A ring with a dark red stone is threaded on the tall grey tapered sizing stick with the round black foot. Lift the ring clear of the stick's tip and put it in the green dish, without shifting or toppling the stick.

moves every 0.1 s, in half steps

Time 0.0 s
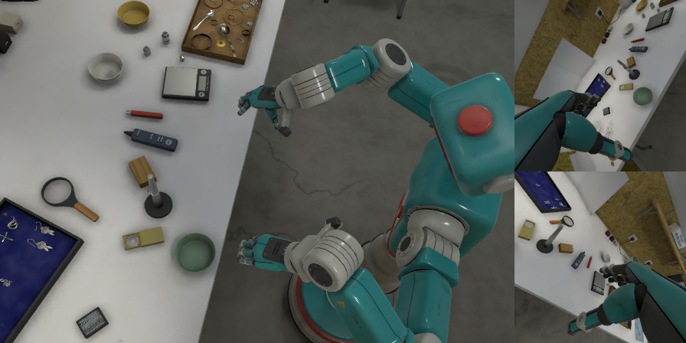C564 R516686373500600500409500542064t510492581i514569582m503570583r492570580l481569568e575669395 L519676303500600500591500458063t510508581i514431582m503430583r492430580l481431568e569666262

R504500501 L504498501
Lm500501500
Li499500500m500513499r500507501l500501501
L504500501i497500500m500529490r500528496l501516505
Li496500500m501537475r501542478l504536497
Lm501528471r502535465l505541479
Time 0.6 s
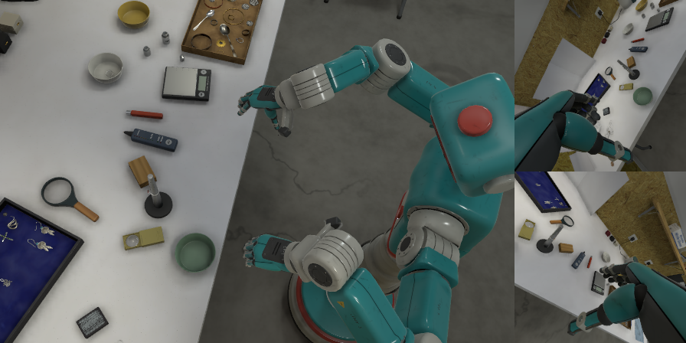C564 R516686373500600500409500542064t510492581i514569582m503570583r492570580l481569568e575669395 L519676303500600500591500458050t510508581i511431582m503465567r492466569l484458571e569666262

Lm501513478r501516471l503527470
Lr500503485l501508474
Lm500501496r500500496l500500489
Lt500499500i500501500m500500497r500500496l500499495
R506498503 L500500498502498502500t500486501i500512501
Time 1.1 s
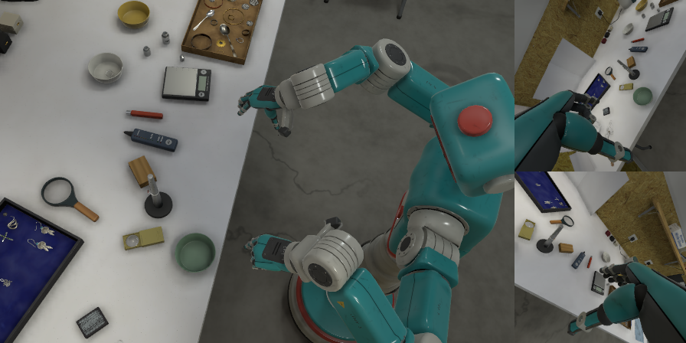C564 R516686373500600500409500542064t510492581i514569582m503570583r492570580l481569568e575669395 L519676303500600500591500458045t510507581i510432582m504472550r493474545l486474540e569666262

L495500495505494505500t500486501i500514501
R507498505 L485502490509486505500t500487500i500513500
R509500509 L476504484515480506500t500496500i500505500
R510500512 L471506479519476509500t501477496i502523495m500500498r500500499l501500499
R512500514 L469508479519474511500t500499500i500502500m501500500r501500500l501500500
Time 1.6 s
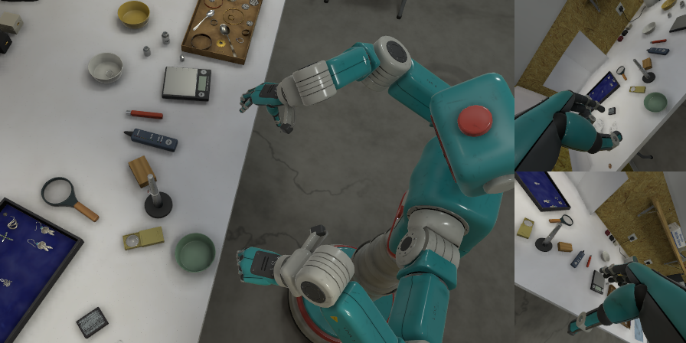C564 R517686375500600500409500542064t510492581i514569582m503570583r492570580l481569568e576669396 L512677299493599512596510473011t510484582i511456582m504471548r493474543l486474539e568671261

R514500516 L467512479521470509500t500501500
R513500518 L465514476523470510500m500500501l500500501
R515498519 L465516476523470510500t500503500
R515498521 L467518479521472509500r499500500
R517500523 L469518481521472509500
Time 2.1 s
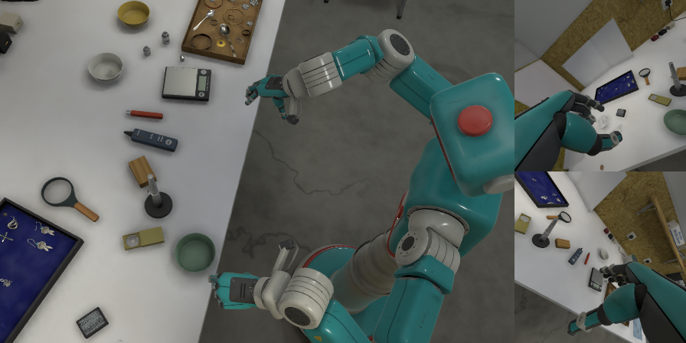C564 R520686380500600500409500542064t510492581i514569582m503570583r492570580l481569568e578669401 L501682294480594528598520503020t510490582i510448583m504471549r494474544l486474539e564681260

R517500523 L469520481523470508500
R519498523 L468524483523470508500
R519498523 L468528485523472508500
R518500525 L470530487523472506500
R516500525 L469530489523470506500
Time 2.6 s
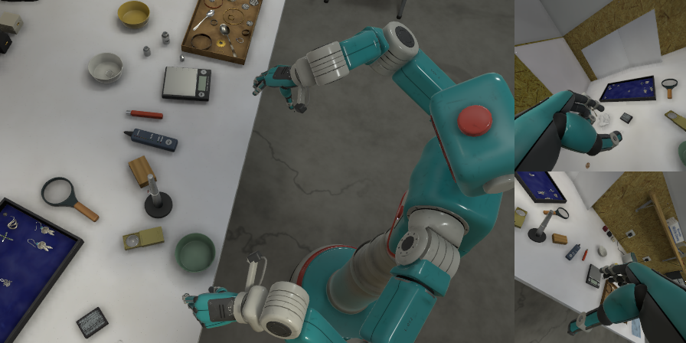C564 R524686386500600500409500542064t510492581i514569582m503570583r492570580l481569568e582670407 L491688290465585540592522533020t510490582i510448583m504471549r493474544l486474540e560693262

R516498525 L469534493521470505500
R518498525 L470536497521472505500
R518500525 L469538501523472506500
R517500523 L469540507525470508500
R515500523 L470540513523470508500
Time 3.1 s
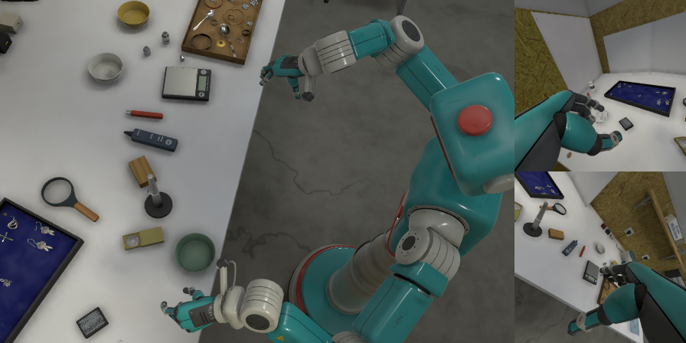C564 R527686393500600500409500542064t510492581i514569582m503570583r492570580l481569568e585671412 L481698290449573546578516561020t510490582i510448583m504471549r493474544l486474540e558699265

R515500521 L470540522523472506500
R515498519 L469542532523472508500
R513498518 L469542544523472510500
R512498516 L470540560525474510500
R512500514 L472536577524474512500
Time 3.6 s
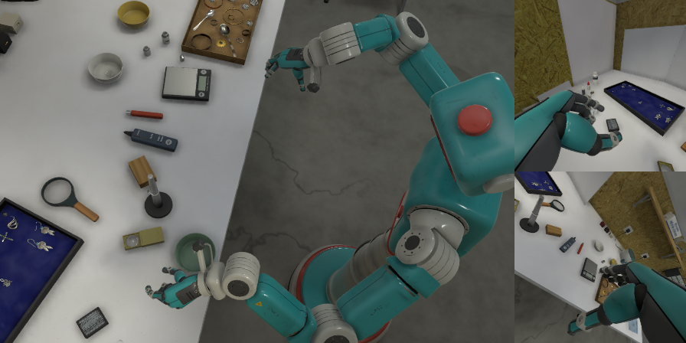C564 R530686397500600500409500542064t510492581i514569582m503570583r492570580l481569568e589672415 L471709302433559546559506580020t510490582i510448583m504471549r493474544l486474540e551711278

R511500510 L478526590522476516500
R509500507 L485514599520482517500
R505498505 L492502602517488519500e481516584
L500490603515490521500e485506581
L508480602515494521500
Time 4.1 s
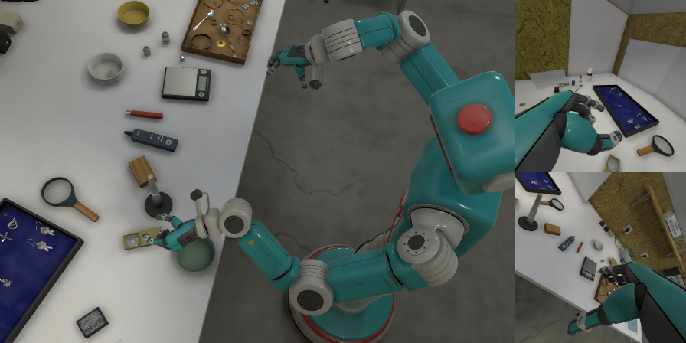C564 R530686399500600500409500542064t510492581i514569582m503570583r492570580l481569568e590672416 L467710328419539544547500588020t510490582i510448583m504471549r493474544l486474540e545718300

L513474601513498522500
L516470592511500522500
L520468582509502520500
L520470566508502515500
R504500499 L517474547506502513500
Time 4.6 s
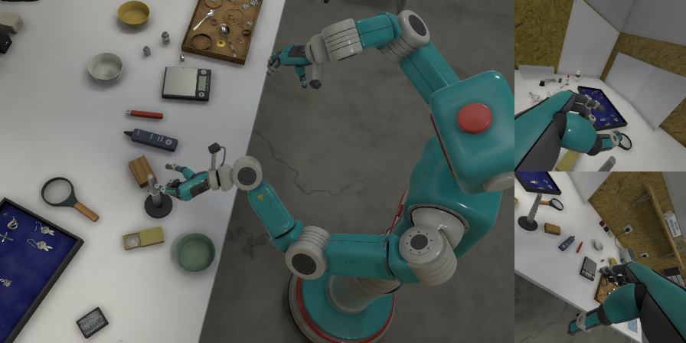C564 R531686399500600500409500542064t510492581i514569582m503570583r492570580l481569568e590672417 L471703349414522547548500588020t510490582i510448583m504471549r493474544l486474540e545718316

L512484526505502509500
L507492509
hold
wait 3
R504498499 L505498497
R507498497
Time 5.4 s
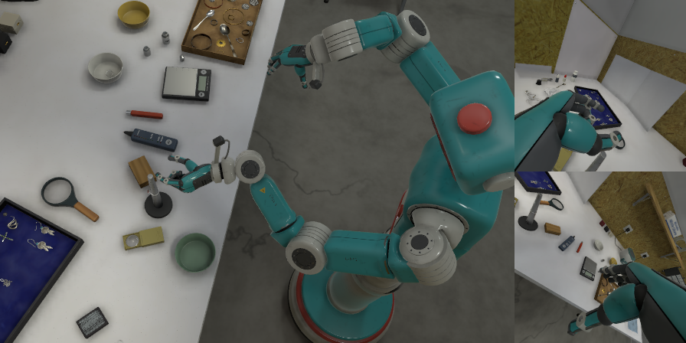C564 R531686399500600500409500542064t510492581i514569582m503570583r492570580l481569568e590672417 L472701353414518548549500587020t510490582i510448583m504471549r493474544l486474540e546717319

L505498497
hold
hold
hold
R502502498 L504502499
R502512500e494516499 L504510499e502514510
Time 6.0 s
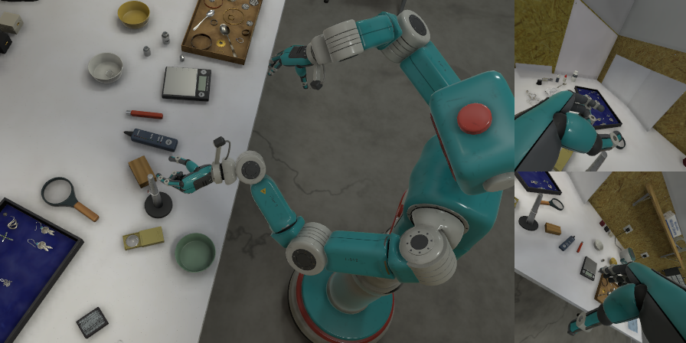C564 R531687399500600500409500542064t510492581i514569582m503570583r492570580l481569568e590672417 L472702353414518548549500587020t510490582i510448583m504471549r493474544l486474540e546718318

R502524500e494530499 L502524498e505532519
R502536500e494540501 L502536498e508546524
R502544498e493544503 L502546500e510552524
R502550498e493548503 L502550498e511554522
R502550498e493548503 L502548498e507552519
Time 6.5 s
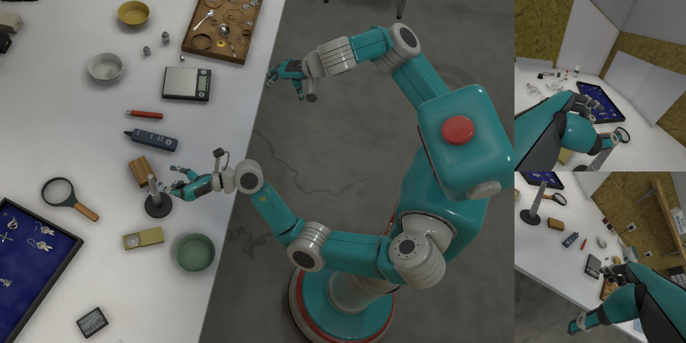C564 R531698399500600500409500542064t510492581i514569582m503570583r492570580l481569568e589682418 L472713353414518548549500587020t510490582i510448583m504471549r493474544l486474540e549730323

R502544498e493548503 L502544498e503548517
R502542498e492546501 L504540499e502546514
R502542498e494546501 L504540499e502546514
R502542498e493546503 L502542498500500500500e502546514
R502542498e493546503 L502542498e502546514
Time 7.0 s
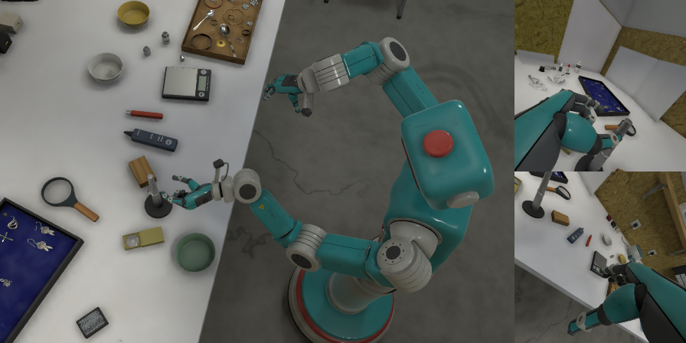C564 R531710399500600500409500542064t510492581i514569582m503570583r492570580l481569568e588694419 L472725353414518548549500587020t510490582i510448583m504471549r493474544l486474540e550744326

R502542498e493546503 L503542496e502546514
R504542499e491546503 L503542496e502544514
R504536499e492544501 L502536498e500542514
R502538498e492544501 L502536498e500542514
R502542498e491544503 L504540499e502544514
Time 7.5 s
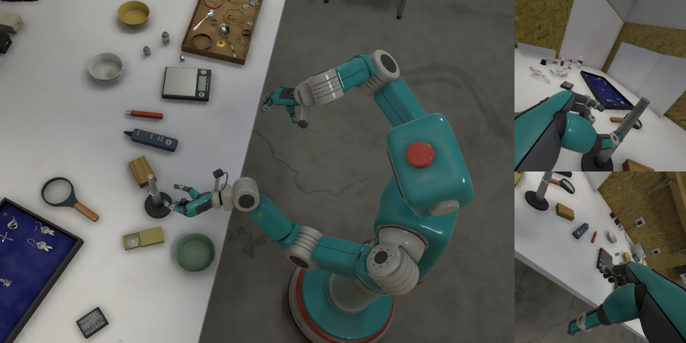C564 R531721399500600500409500542064t510492581i514569582m503570583r492570580l481569568e587705420 L472736353414518548549500587020t510490582i510448583m504471549r493474544l486474540e551757330

R502540498e491544503 L502540498e502542516
R502538498e491544503 L502538498e501542518
R503536496e491544503 L502536498e503542521
R505530497e492540501 L505530497e501540522
R504520499e492530499 L505518497e501528522
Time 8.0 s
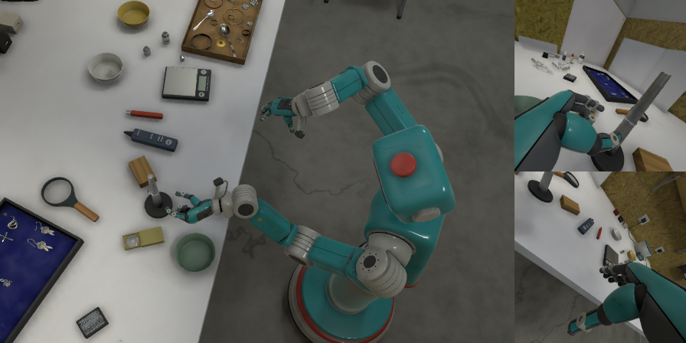C564 R531731399500600500409500542064t510492581i514569582m503570583r492570580l481569568e586716421 L472746353414518548549500587020t510490582i510448583m504471549r493474544l486474540e552769335

Re494516499 Le501510518
R503500496 L502498498
hold
hold
hold
L496500501
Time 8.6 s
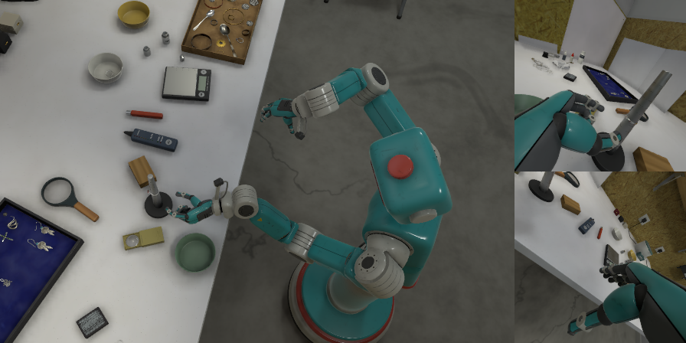C564 R531731399500600500409500542064t510492581i514569582m503570583r492570580l481569568e586718421 L472746353414518548549500587020t510490582i510448583m504471549r493474544l486474540e553770337

L489500504e485490494
L478500511e474482488
L467500515e466472487
L465500517e463468488
L470500513e467468491
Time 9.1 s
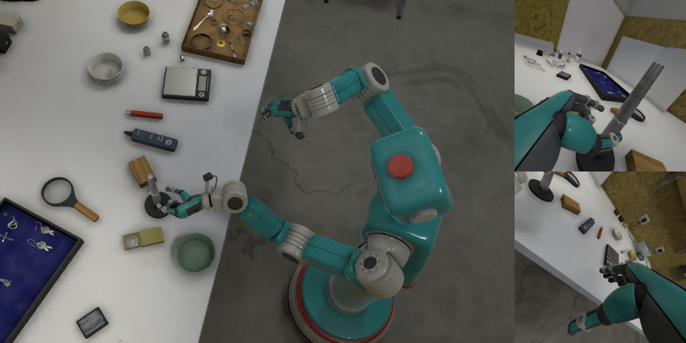C564 R531731399500600500409500542064t510492581i514569582m503570583r492570580l481569568e586718421 L465746356414518548548500587020t510490582i510448583m504471549r493474544l486474540e547765335

L478498511e475472494
L487498506e483478495
L494498501e489486494
Le493490495
hold
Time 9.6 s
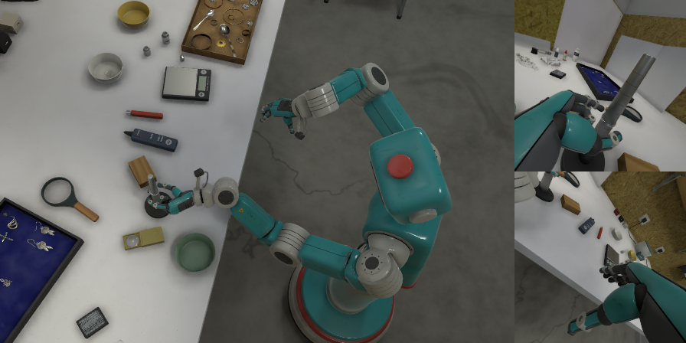C564 R531731399500600500409500542064t510492581i514569582m503570583r492570580l481569568e586718421 L461746358414518548549500587020t510490582i510448583m504471549r493474544l486474540e543761333

hold
hold
hold
L505500505t500494499i500506499
L509498507t502477494i503523494m500500499r500499499l500500499e496494499
L503498496t500489498i501510498m500499500r500499500e491496491
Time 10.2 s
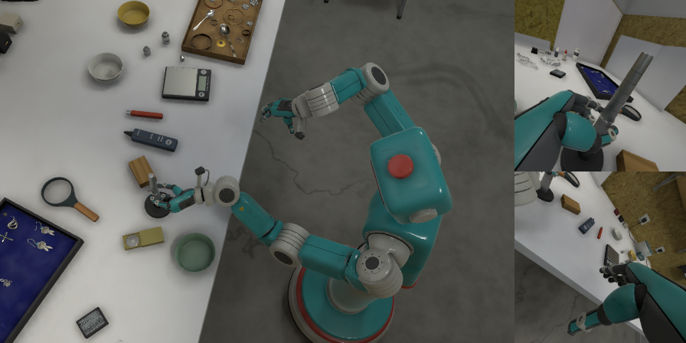C564 R531731399500600500409500542064t510492581i514569582m503570583r492570580l481569568e586718421 L462746359414518548549500587007t510481581i511457582m504471548r493473543l486474539e543761333

L496498485t503476490i504524489m500500498r500500498l500500498e488496486
L503496494t500507501i499494501m500500501r500500501l500500501e491494491
L511496508t500509502i499492502e495492495
L506498501t500510502i499491502e495492495
L496498487t500505501i499494501
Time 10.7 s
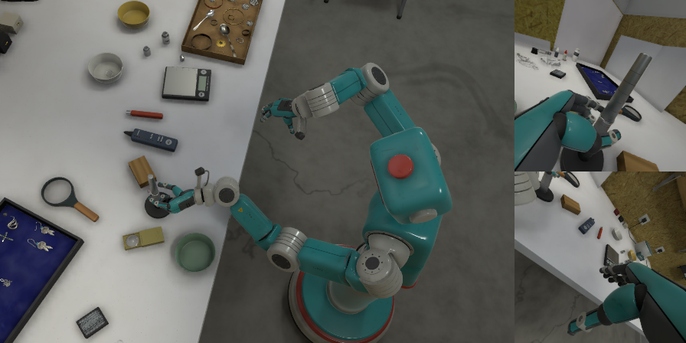C564 R531731399500600500409500542064t510492581i514569582m503570583r492570580l481569568e586718421 L461746358414518548549500587019t510489582i509449583m504471549r493473544l485474540e541761330

L501498494t500499500i501500500
L509498507i500503500
L506498501
L498498488e491494491
L501500494e491492491
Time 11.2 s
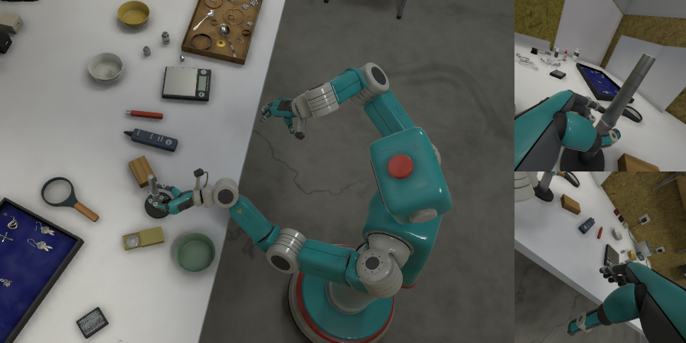C564 R531731399500600500409500542064t510492581i514569582m503570583r492570580l481569568e586718421 L461746358414518548549500587016t510487582i509451583m504471549r493473544l485474540e541761329

L509500507e496492499
L506498501
L498498488
L501498494
L509498509
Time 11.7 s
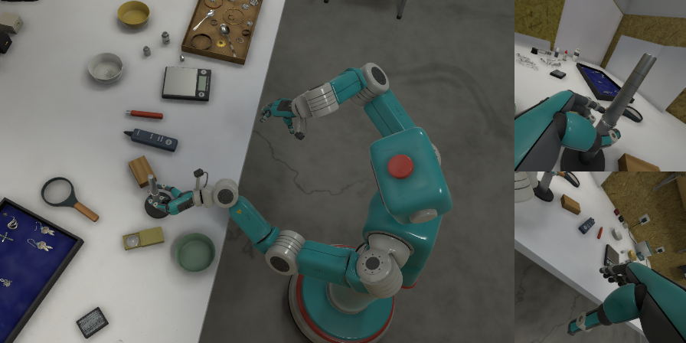C564 R531731398500600500409500542064t510492581i514569582m503570583r492570580l481569568e586718421 L461746358414518548549500587016t510487582i509451583m504471549r493473544l485474540e540760328

L506498503
L498498488
L501498494
L509498507
L506498501
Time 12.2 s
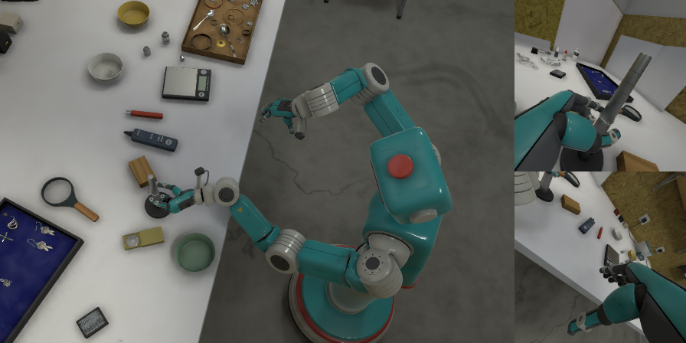C564 R531731399500600500409500542064t510492581i514569582m503570583r492570580l481569568e586718421 L462746359414518548549500587016t510487582i509451583m504471549r493473544l485474540e540760329

L498498488
L501498494
L509498507
L506498501
L498498488
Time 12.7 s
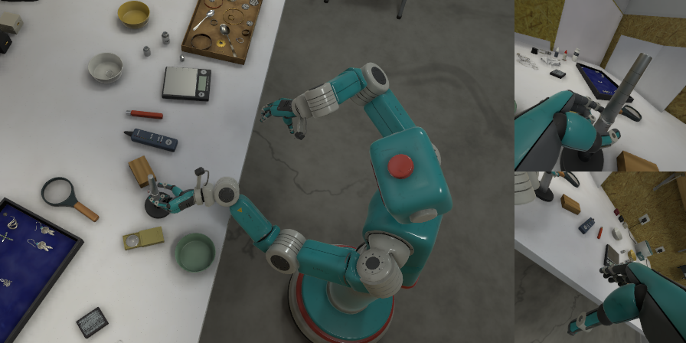C564 R531731399500600500409500542064t510492581i514569582m503570583r492570580l481569568e586718421 L461746358414518548549500587016t510487582i509451583m504471549r493473544l485474540e540760329

L501498494
L509498509
L506498501
L498498488
L501498494
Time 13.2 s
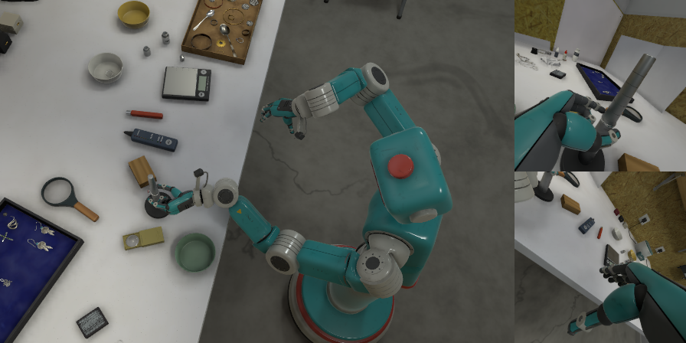C564 R531731399500600500409500542064t510492581i514569582m503570583r492570580l481569568e586718421 L461746358414518548549500587016t510487582i509451583m504471549r493473544l485474540e540760329

L509498509
L506498501
L498498488
L501498494
L509498507
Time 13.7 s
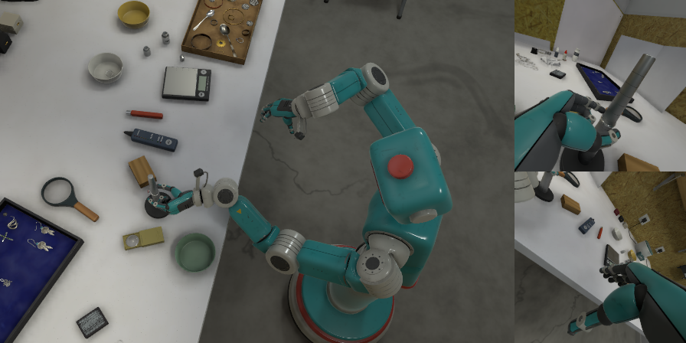C564 R531731398500600500409500542064t510492581i514569582m503570583r492570580l481569568e586718421 L461746358414518548549500587016t510487582i509451583m504471549r493473544l485474540e540760329

L506498501
L498498488
L501498494
L509498507
L506498501
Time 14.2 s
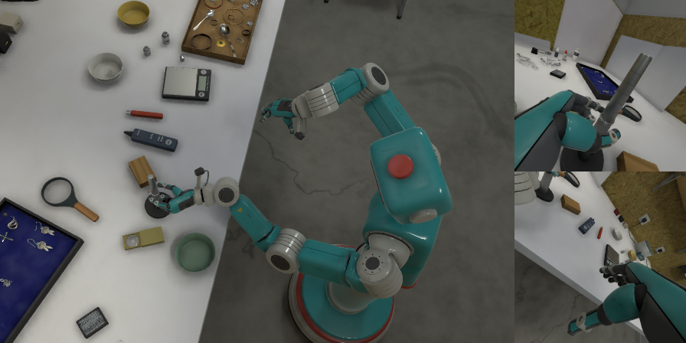C564 R531731399500600500409500542064t510492581i514569582m503570583r492570580l481569568e586718421 L462746359414518548549500587016t510487582i509451583m504471549r493473544l485474540e540760329

L498498488
L501498494
L509498509
L506498503
L498498488
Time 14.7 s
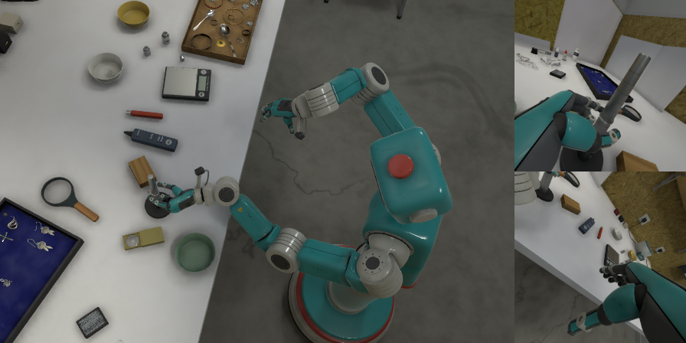C564 R531731399500600500409500542064t510492581i514569582m503570583r492570580l481569568e586718421 L461746359414518548549500587016t510487582i509451583m504471549r493473544l485474540e541760329

L498496488
L504496499
hold
hold
hold
L506500503
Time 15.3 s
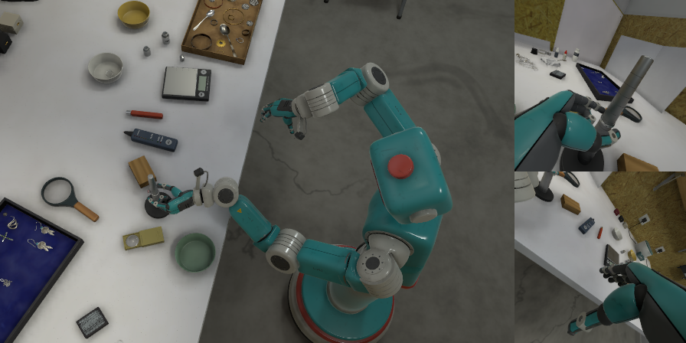C564 R531731399500600500409500542064t510492581i514569582m503570583r492570580l481569568e586718421 L461746358414518548549500587016t510487582i509451583m504471549r493473544l485474540e540760329

L509500507
L503500496
L497498483
L501498494
L511498510
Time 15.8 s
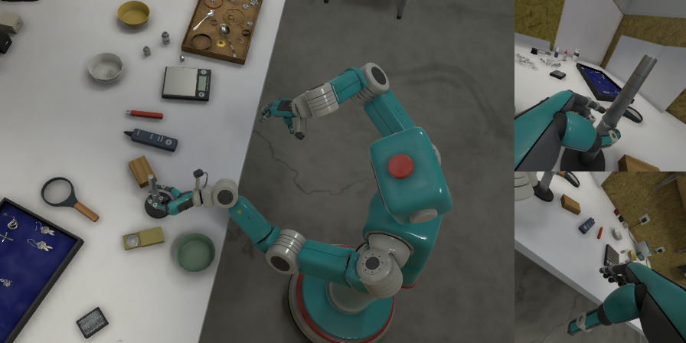C564 R531731398500600500409500542064t510492581i514569582m503570583r492570580l481569568e586718421 L461746358414518548549500587016t510487582i509451583m504471549r493473544l485474540e540760329

L506498501
L496498485
L501498494e493494495
L511498510
L506498501
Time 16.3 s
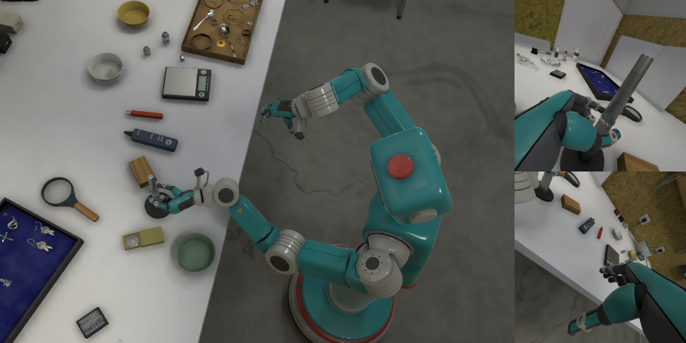C564 R531731398500600500409500542064t510492581i514569582m503570583r492570580l481569568e586718421 L462746359414518548549500587016t510487582i509451583m504471549r493473544l485474540e540760329

L496498485
L501498494
L511498510
L506498503
L496498485
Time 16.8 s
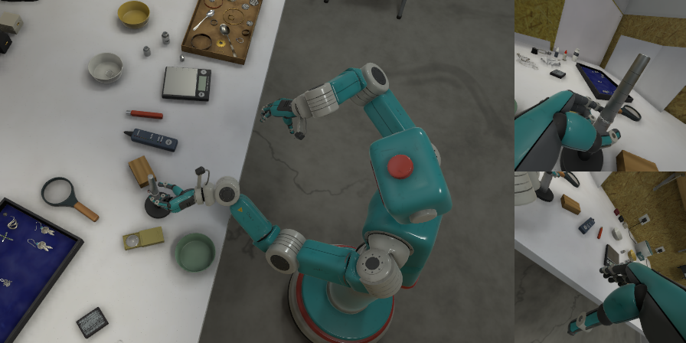C564 R531731399500600500409500542064t510492581i514569582m503570583r492570580l481569568e586718421 L462746359414518548549500587016t510487582i509451583m504471549r493473544l485474540e540760329

L501498494
L511498510
L506498501
L496498485
L501498494
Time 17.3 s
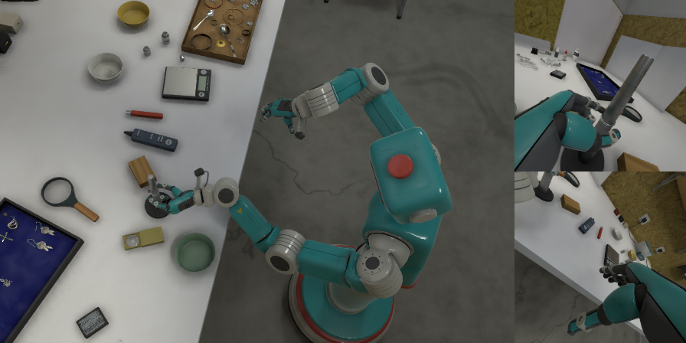C564 R531731399500600500409500542064t510492581i514569582m503570583r492570580l481569568e586718421 L461746358414518548549500587016t510487582i509451583m504471549r493473544l485474540e540760328

L509498509
L506498503
L498496488
hold
L504496499
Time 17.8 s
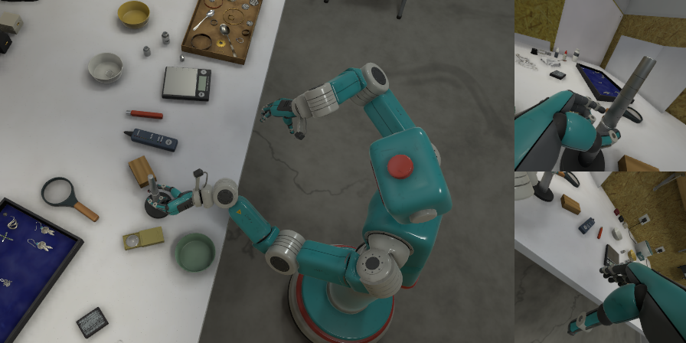C564 R531731399500600500409500542064t510492581i514569582m503570583r492570580l481569568e586718421 L461746357414518548549500587016t510487582i509451583m504471549r493473544l485474540e540760328

hold
hold
hold
L507500505
L509500507
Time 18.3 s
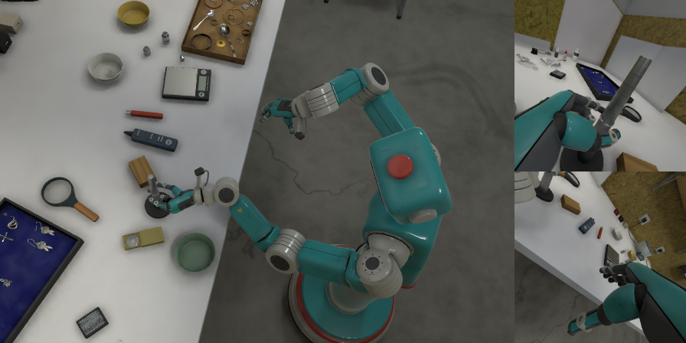C564 R531731399500600500409500542064t510492581i514569582m503570583r492570580l481569568e586718421 L462746359414518548549500587016t510487582i509451583m504471549r493473544l485474540e540760329

L503500496
L496500485
L501498494
L511498510
L506498501
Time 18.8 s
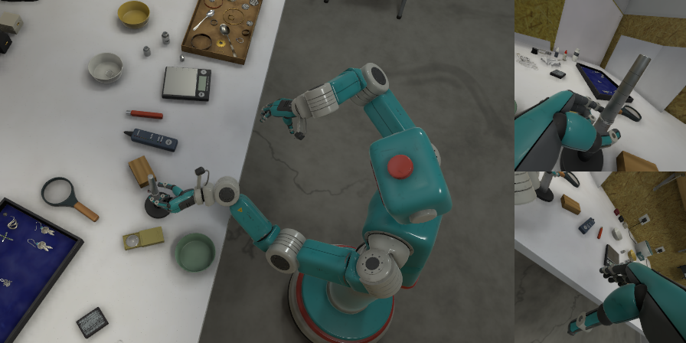C564 R531731399500600500409500542064t510492581i514569582m503570583r492570580l481569568e586718421 L462746359414518548549500587016t510487582i509451583m504471549r493473544l485474540e540760329

L496498485
L501498494
L511498510
L506498501
L496498485
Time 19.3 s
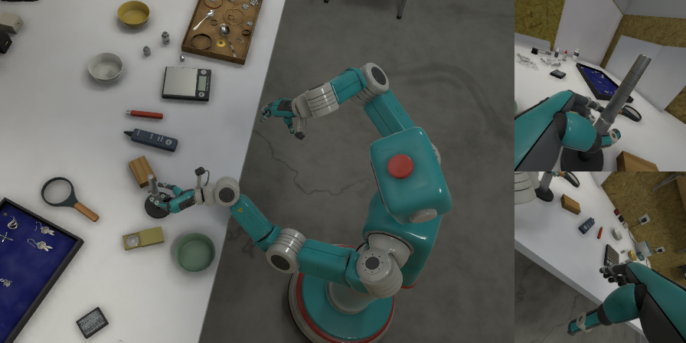C564 R531731399500600500409500542064t510492581i514569582m503570583r492570580l481569568e586718421 L462746359414518548549500587016t510487582i509451583m504471549r493473544l485474540e540760329

L501498494
L511498510
L506498503
L496498487
L501498494
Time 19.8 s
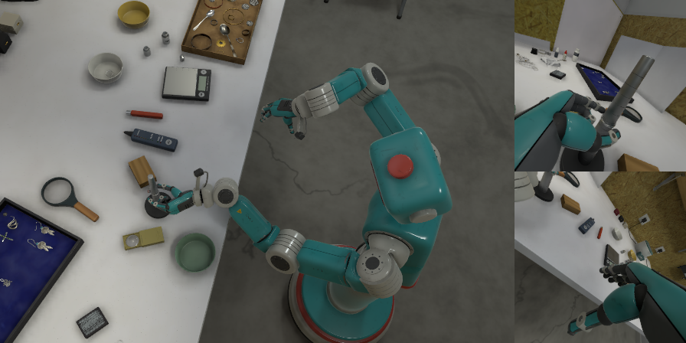C564 R531731399500600500409500542064t510492581i514569582m503570583r492570580l481569568e586718421 L461746358414518548549500587016t510487582i509451583m504471549r493473544l485474540e540760329

L511498508
L506498501
L496498485
L501498494
L509498509
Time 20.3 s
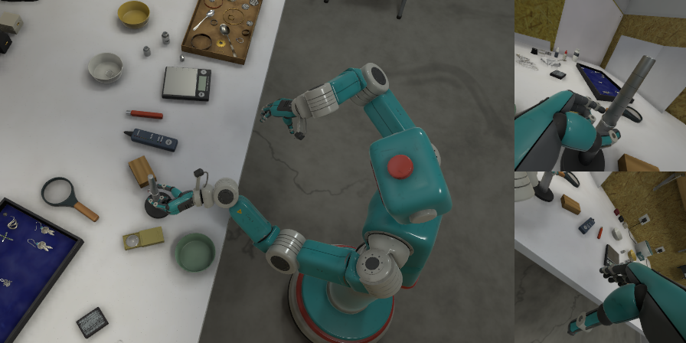C564 R531731398500600500409500542064t510492581i514569582m503570583r492570580l481569568e586718421 L461746358414518548549500587016t510487582i509451583m504471549r493473544l485474540e540760329

L506496503
L498496486e492494489
L498498488
L504498499
L506498503
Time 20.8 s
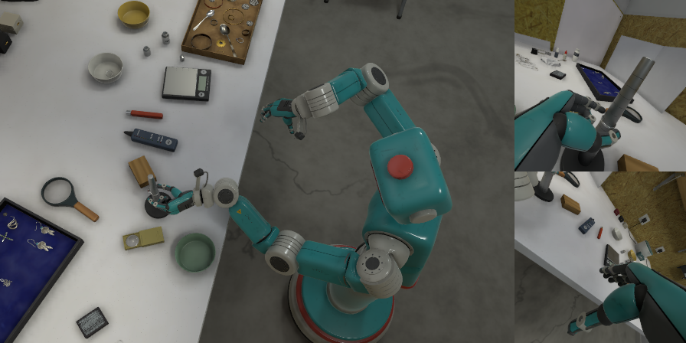C564 R531731399500600500409500542064t510492581i514569582m503570583r492570580l481569568e586718421 L461746358414518548549500587016t510487582i509451583m504471549r493473544l485474540e540760328

hold
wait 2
Lt500495500i501508500
hold
Lt500494500i501508500
Lt500499499i500508499
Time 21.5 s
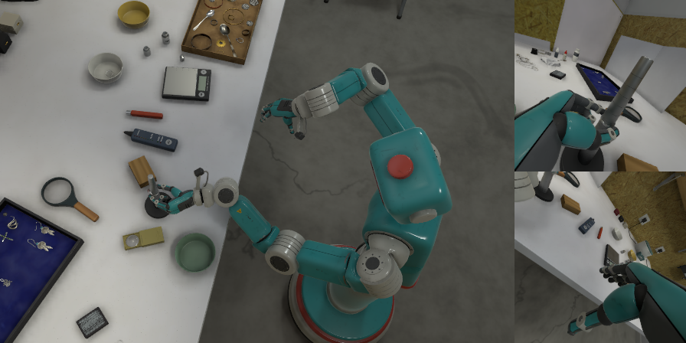C564 R531731399500600500409500542064t510492581i514569582m503570583r492570580l481569568e586718421 L461746358414518548549500587010t510484583i510457584m504471549r493473544l485474540e540760328

Lt501494499i501508498r500500499l501500499
Lt501490497i502511496m500500498r500500498l501500498
L504496499i502510496
Lt500489497i501511496m500500498r500500498
Lt501490498i501511497m500500498r500500498l500500498
Lm500500498
L503496496m500500498r500500498
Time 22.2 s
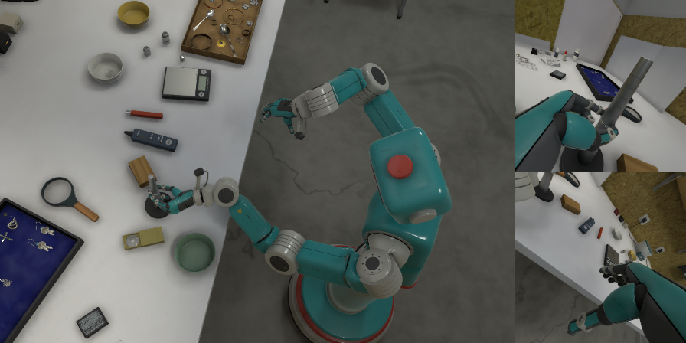C564 R531731399500600500409500542064t510492581i514569582m503570583r492570580l481569568e586718421 L461745358414518548549500587009t509483582i510458584m504471546r493473541l486474537e540760328

L502494498
L504490499m500500498l500499499
L504490499
hold
L502496498
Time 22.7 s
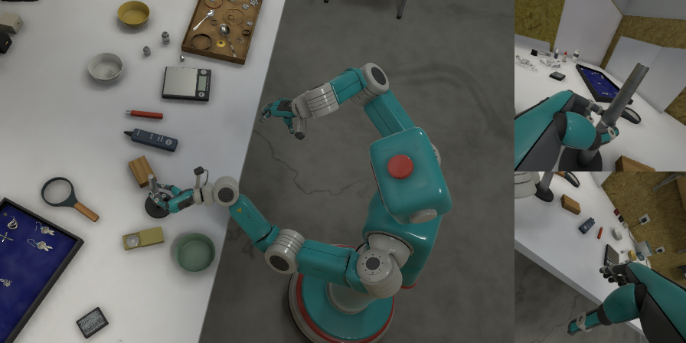C564 R531731399500600500409500542064t510492581i514569582m503570583r492570580l481569568e586718421 L461744358414518548549500587009t510484582i510459584m504471544r493473539l486473536e540759329

hold
hold
hold
L505488497
L505476497
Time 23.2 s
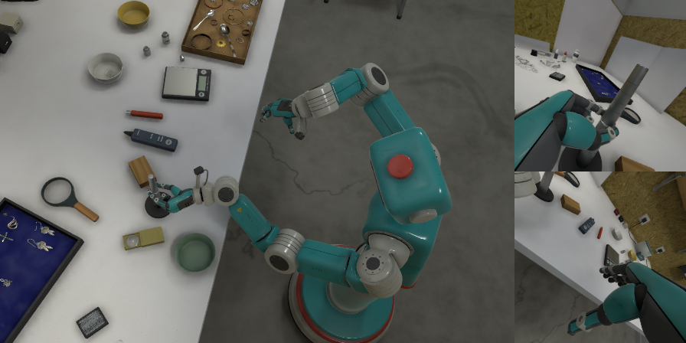C564 R531731399500600500409500542064t510492581i514569582m503570583r492570580l481569568e586718421 L461743358414518548549500587009t510484582i510459584m504471544r493473539l486473536e539759329

L502462498e488476502
L502452498e484468500
L503442496e484462502
L504434499e487456508
L504432499
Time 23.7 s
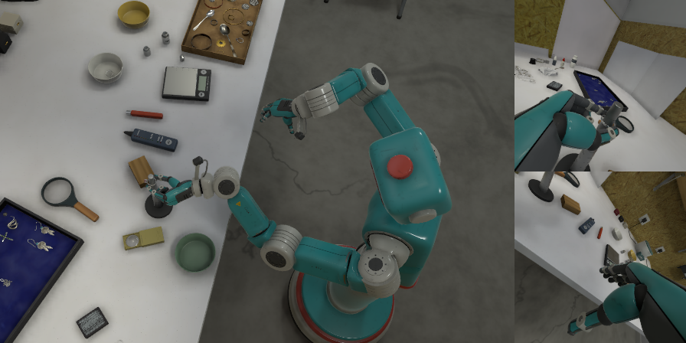C564 R531731398500600500409500542064t510492581i514569582m503570583r492570580l481569568e586718421 L461730358414518548549500587009t510484582i510459584m504471544r493473539l486473536e536751329

L507434495
L515442484500500498500e489466494
L525454471497500493500e486478476
L535474455490500484500e487492468
L543490446486500476500e490500470
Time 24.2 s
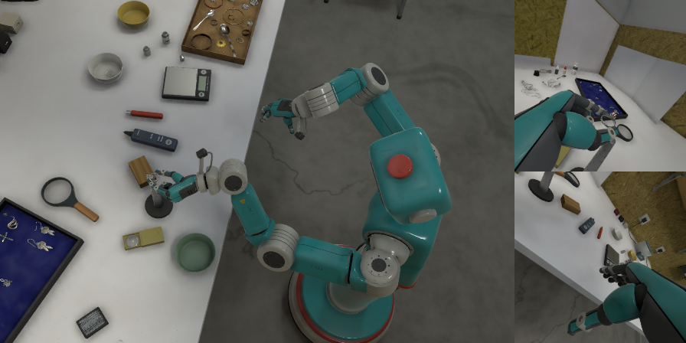C564 R531731399500600500409500542064t510492581i514569582m503570583r492570580l481569568e586718421 L465717353415524547548500587009t510484582i510459584m504471544r493473539l486473536e533745325

L545500444485500469500
L543508446483500469500
L541518448483500469500
L540526450483500469500
L535534455483500469500
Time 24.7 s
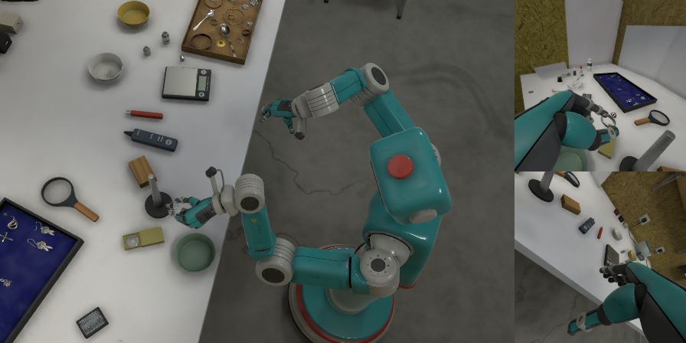C564 R531731398500600500409500542064t510492581i514569582m503570583r492570580l481569568e586718421 L476722339426554541549500587009t510484582i510459584m504471544r493473539l486473536e532746318

L530544460483500469500
L525550467483500469500e508524501
L522556475483500469500e517536537
L517562482483500469500e522538552
L512566486483498469500e522532542
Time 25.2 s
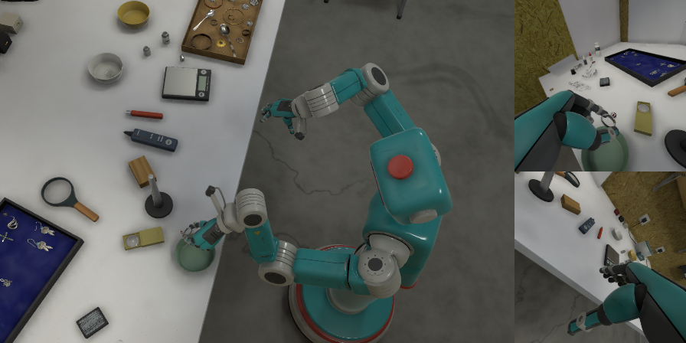C564 R531731398500600500409500542064t510492581i514569582m503570583r492570580l481569568e586718421 L483736330445578531549500587009t510484582i510459584m504471544r493473539l486473536e535754321

L508566489483498469500e518524527
L505566493483500469500e514520516
L503568496484500471500
L502568498486500476500
L502560500492500487500
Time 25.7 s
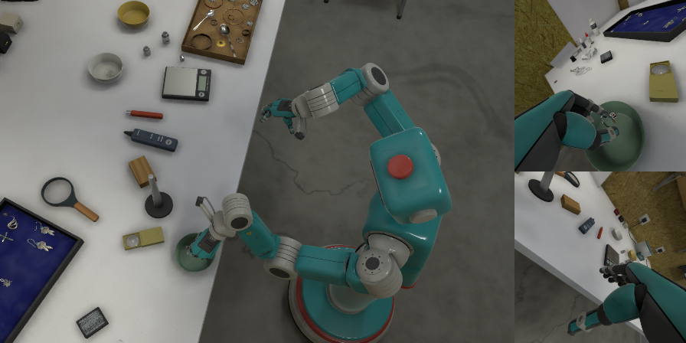C564 R531731399500600500409500542064t510492581i514569582m503570583r492570580l481569568e586718421 L484755329468593518548500588009t510484582i510459584m504471544r493473539l486473536e539760325

L502548500
L502534498500500500500
L502520498
L502510498
hold
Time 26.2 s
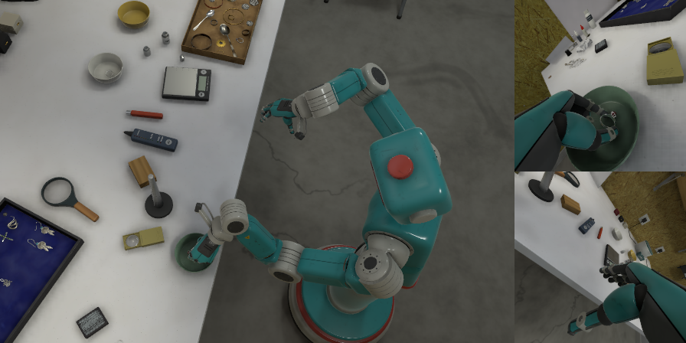C564 R531731398500600500409500542064t510492581i514569582m503570583r492570580l481569568e586718421 L484763329470594516548500587009t510484582i510459584m504471544r493473539l486473536e542765324

hold
hold
hold
hold
L502498500
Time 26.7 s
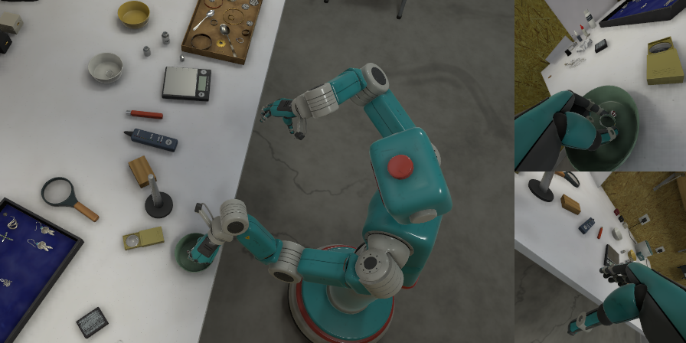C564 R531731399500600500409500542064t510492581i514569582m503570583r492570580l481569568e586718421 L484763329470594516548500587009t510484582i510459584m504471544r493473539l486473536e542765324

hold
L502498500
hold
hold
Lt500495499i501505499
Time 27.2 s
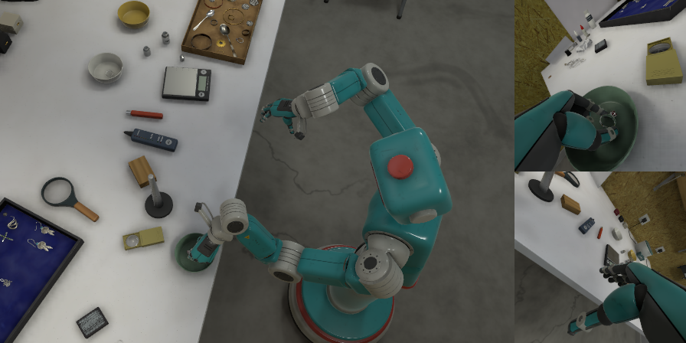C564 R531731398500600500409500542064t510492581i514569582m503570583r492570580l481569568e586718421 L484763329470594516548500588009t510484582i510459584m504471544r493473539l486473536e542765324

L502496500t499500500i500501500
L502488498t500502500i500498500
L502476498t500504500i499496500
L502454498t501509500i500488499m500500501r500500501l500500501
L504436499t501507500i500490499m500500503r500500502
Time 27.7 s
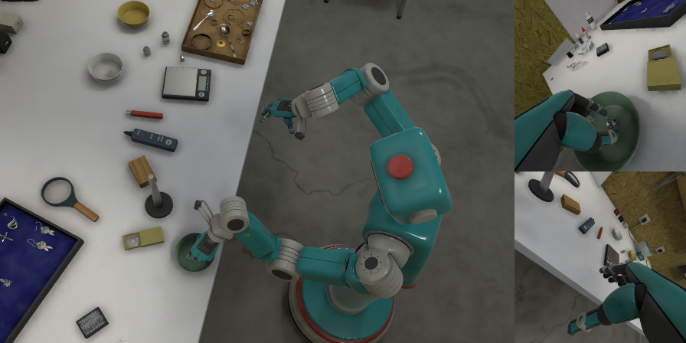C564 R531731398500600500409500542064t510492581i514569582m503570583r492570580l481569568e586718421 L484758329470594517548500587016t510488583i510454584m504471544r493473540l486473536e540762325

L504428499t500502500i500494499r500500503e484450528
L502432500i500500499m500500504r500500503l500500501e490450537
L502450500i500501500r500500501l500500501e493460529
L502468498r500500501l501501502e496474516
L502484498r500500501
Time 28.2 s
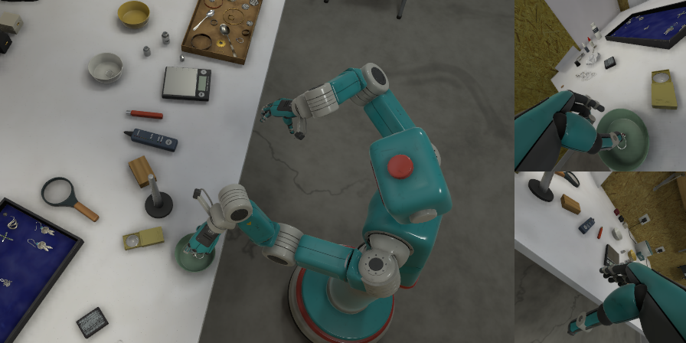C564 R531731399500600500409500542064t510492581i514569582m503570583r492570580l481569568e586718421 L484744329470594517548500587021t510490583i510448583m504471548r493473543l486473538e537751331

Lt500499500l500500501
Ll500500501
hold
hold
hold
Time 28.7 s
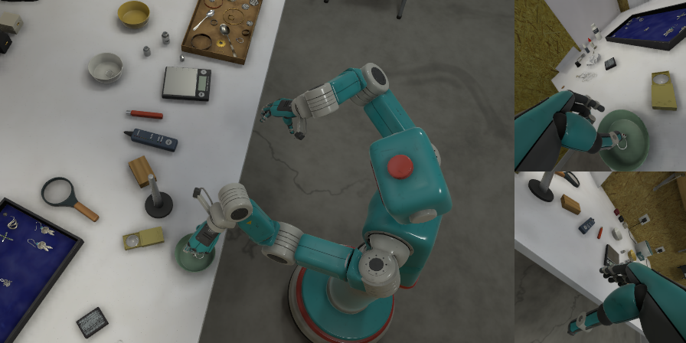C564 R531731399500600500409500542064t510492581i514569582m503570583r492570580l481569568e586718421 L484743329470594517548500587020t510490583i510448583m504471549r493473544l486474539e537751331

hold
hold
hold
hold
hold
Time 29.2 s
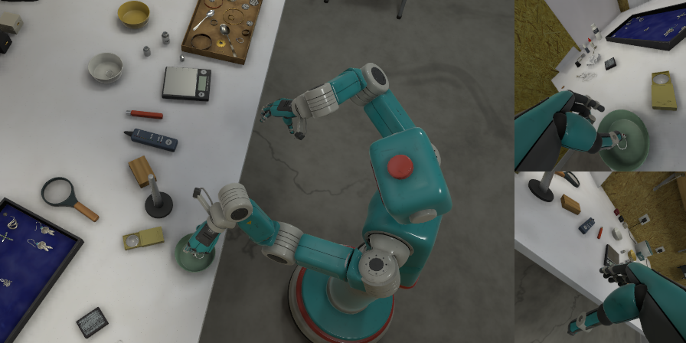C564 R531731399500600500409500542064t510492581i514569582m503570583r492570580l481569568e586718421 L484743329470594517548500587020t510490583i510448583m504471549r493473544l486474539e537751331

done
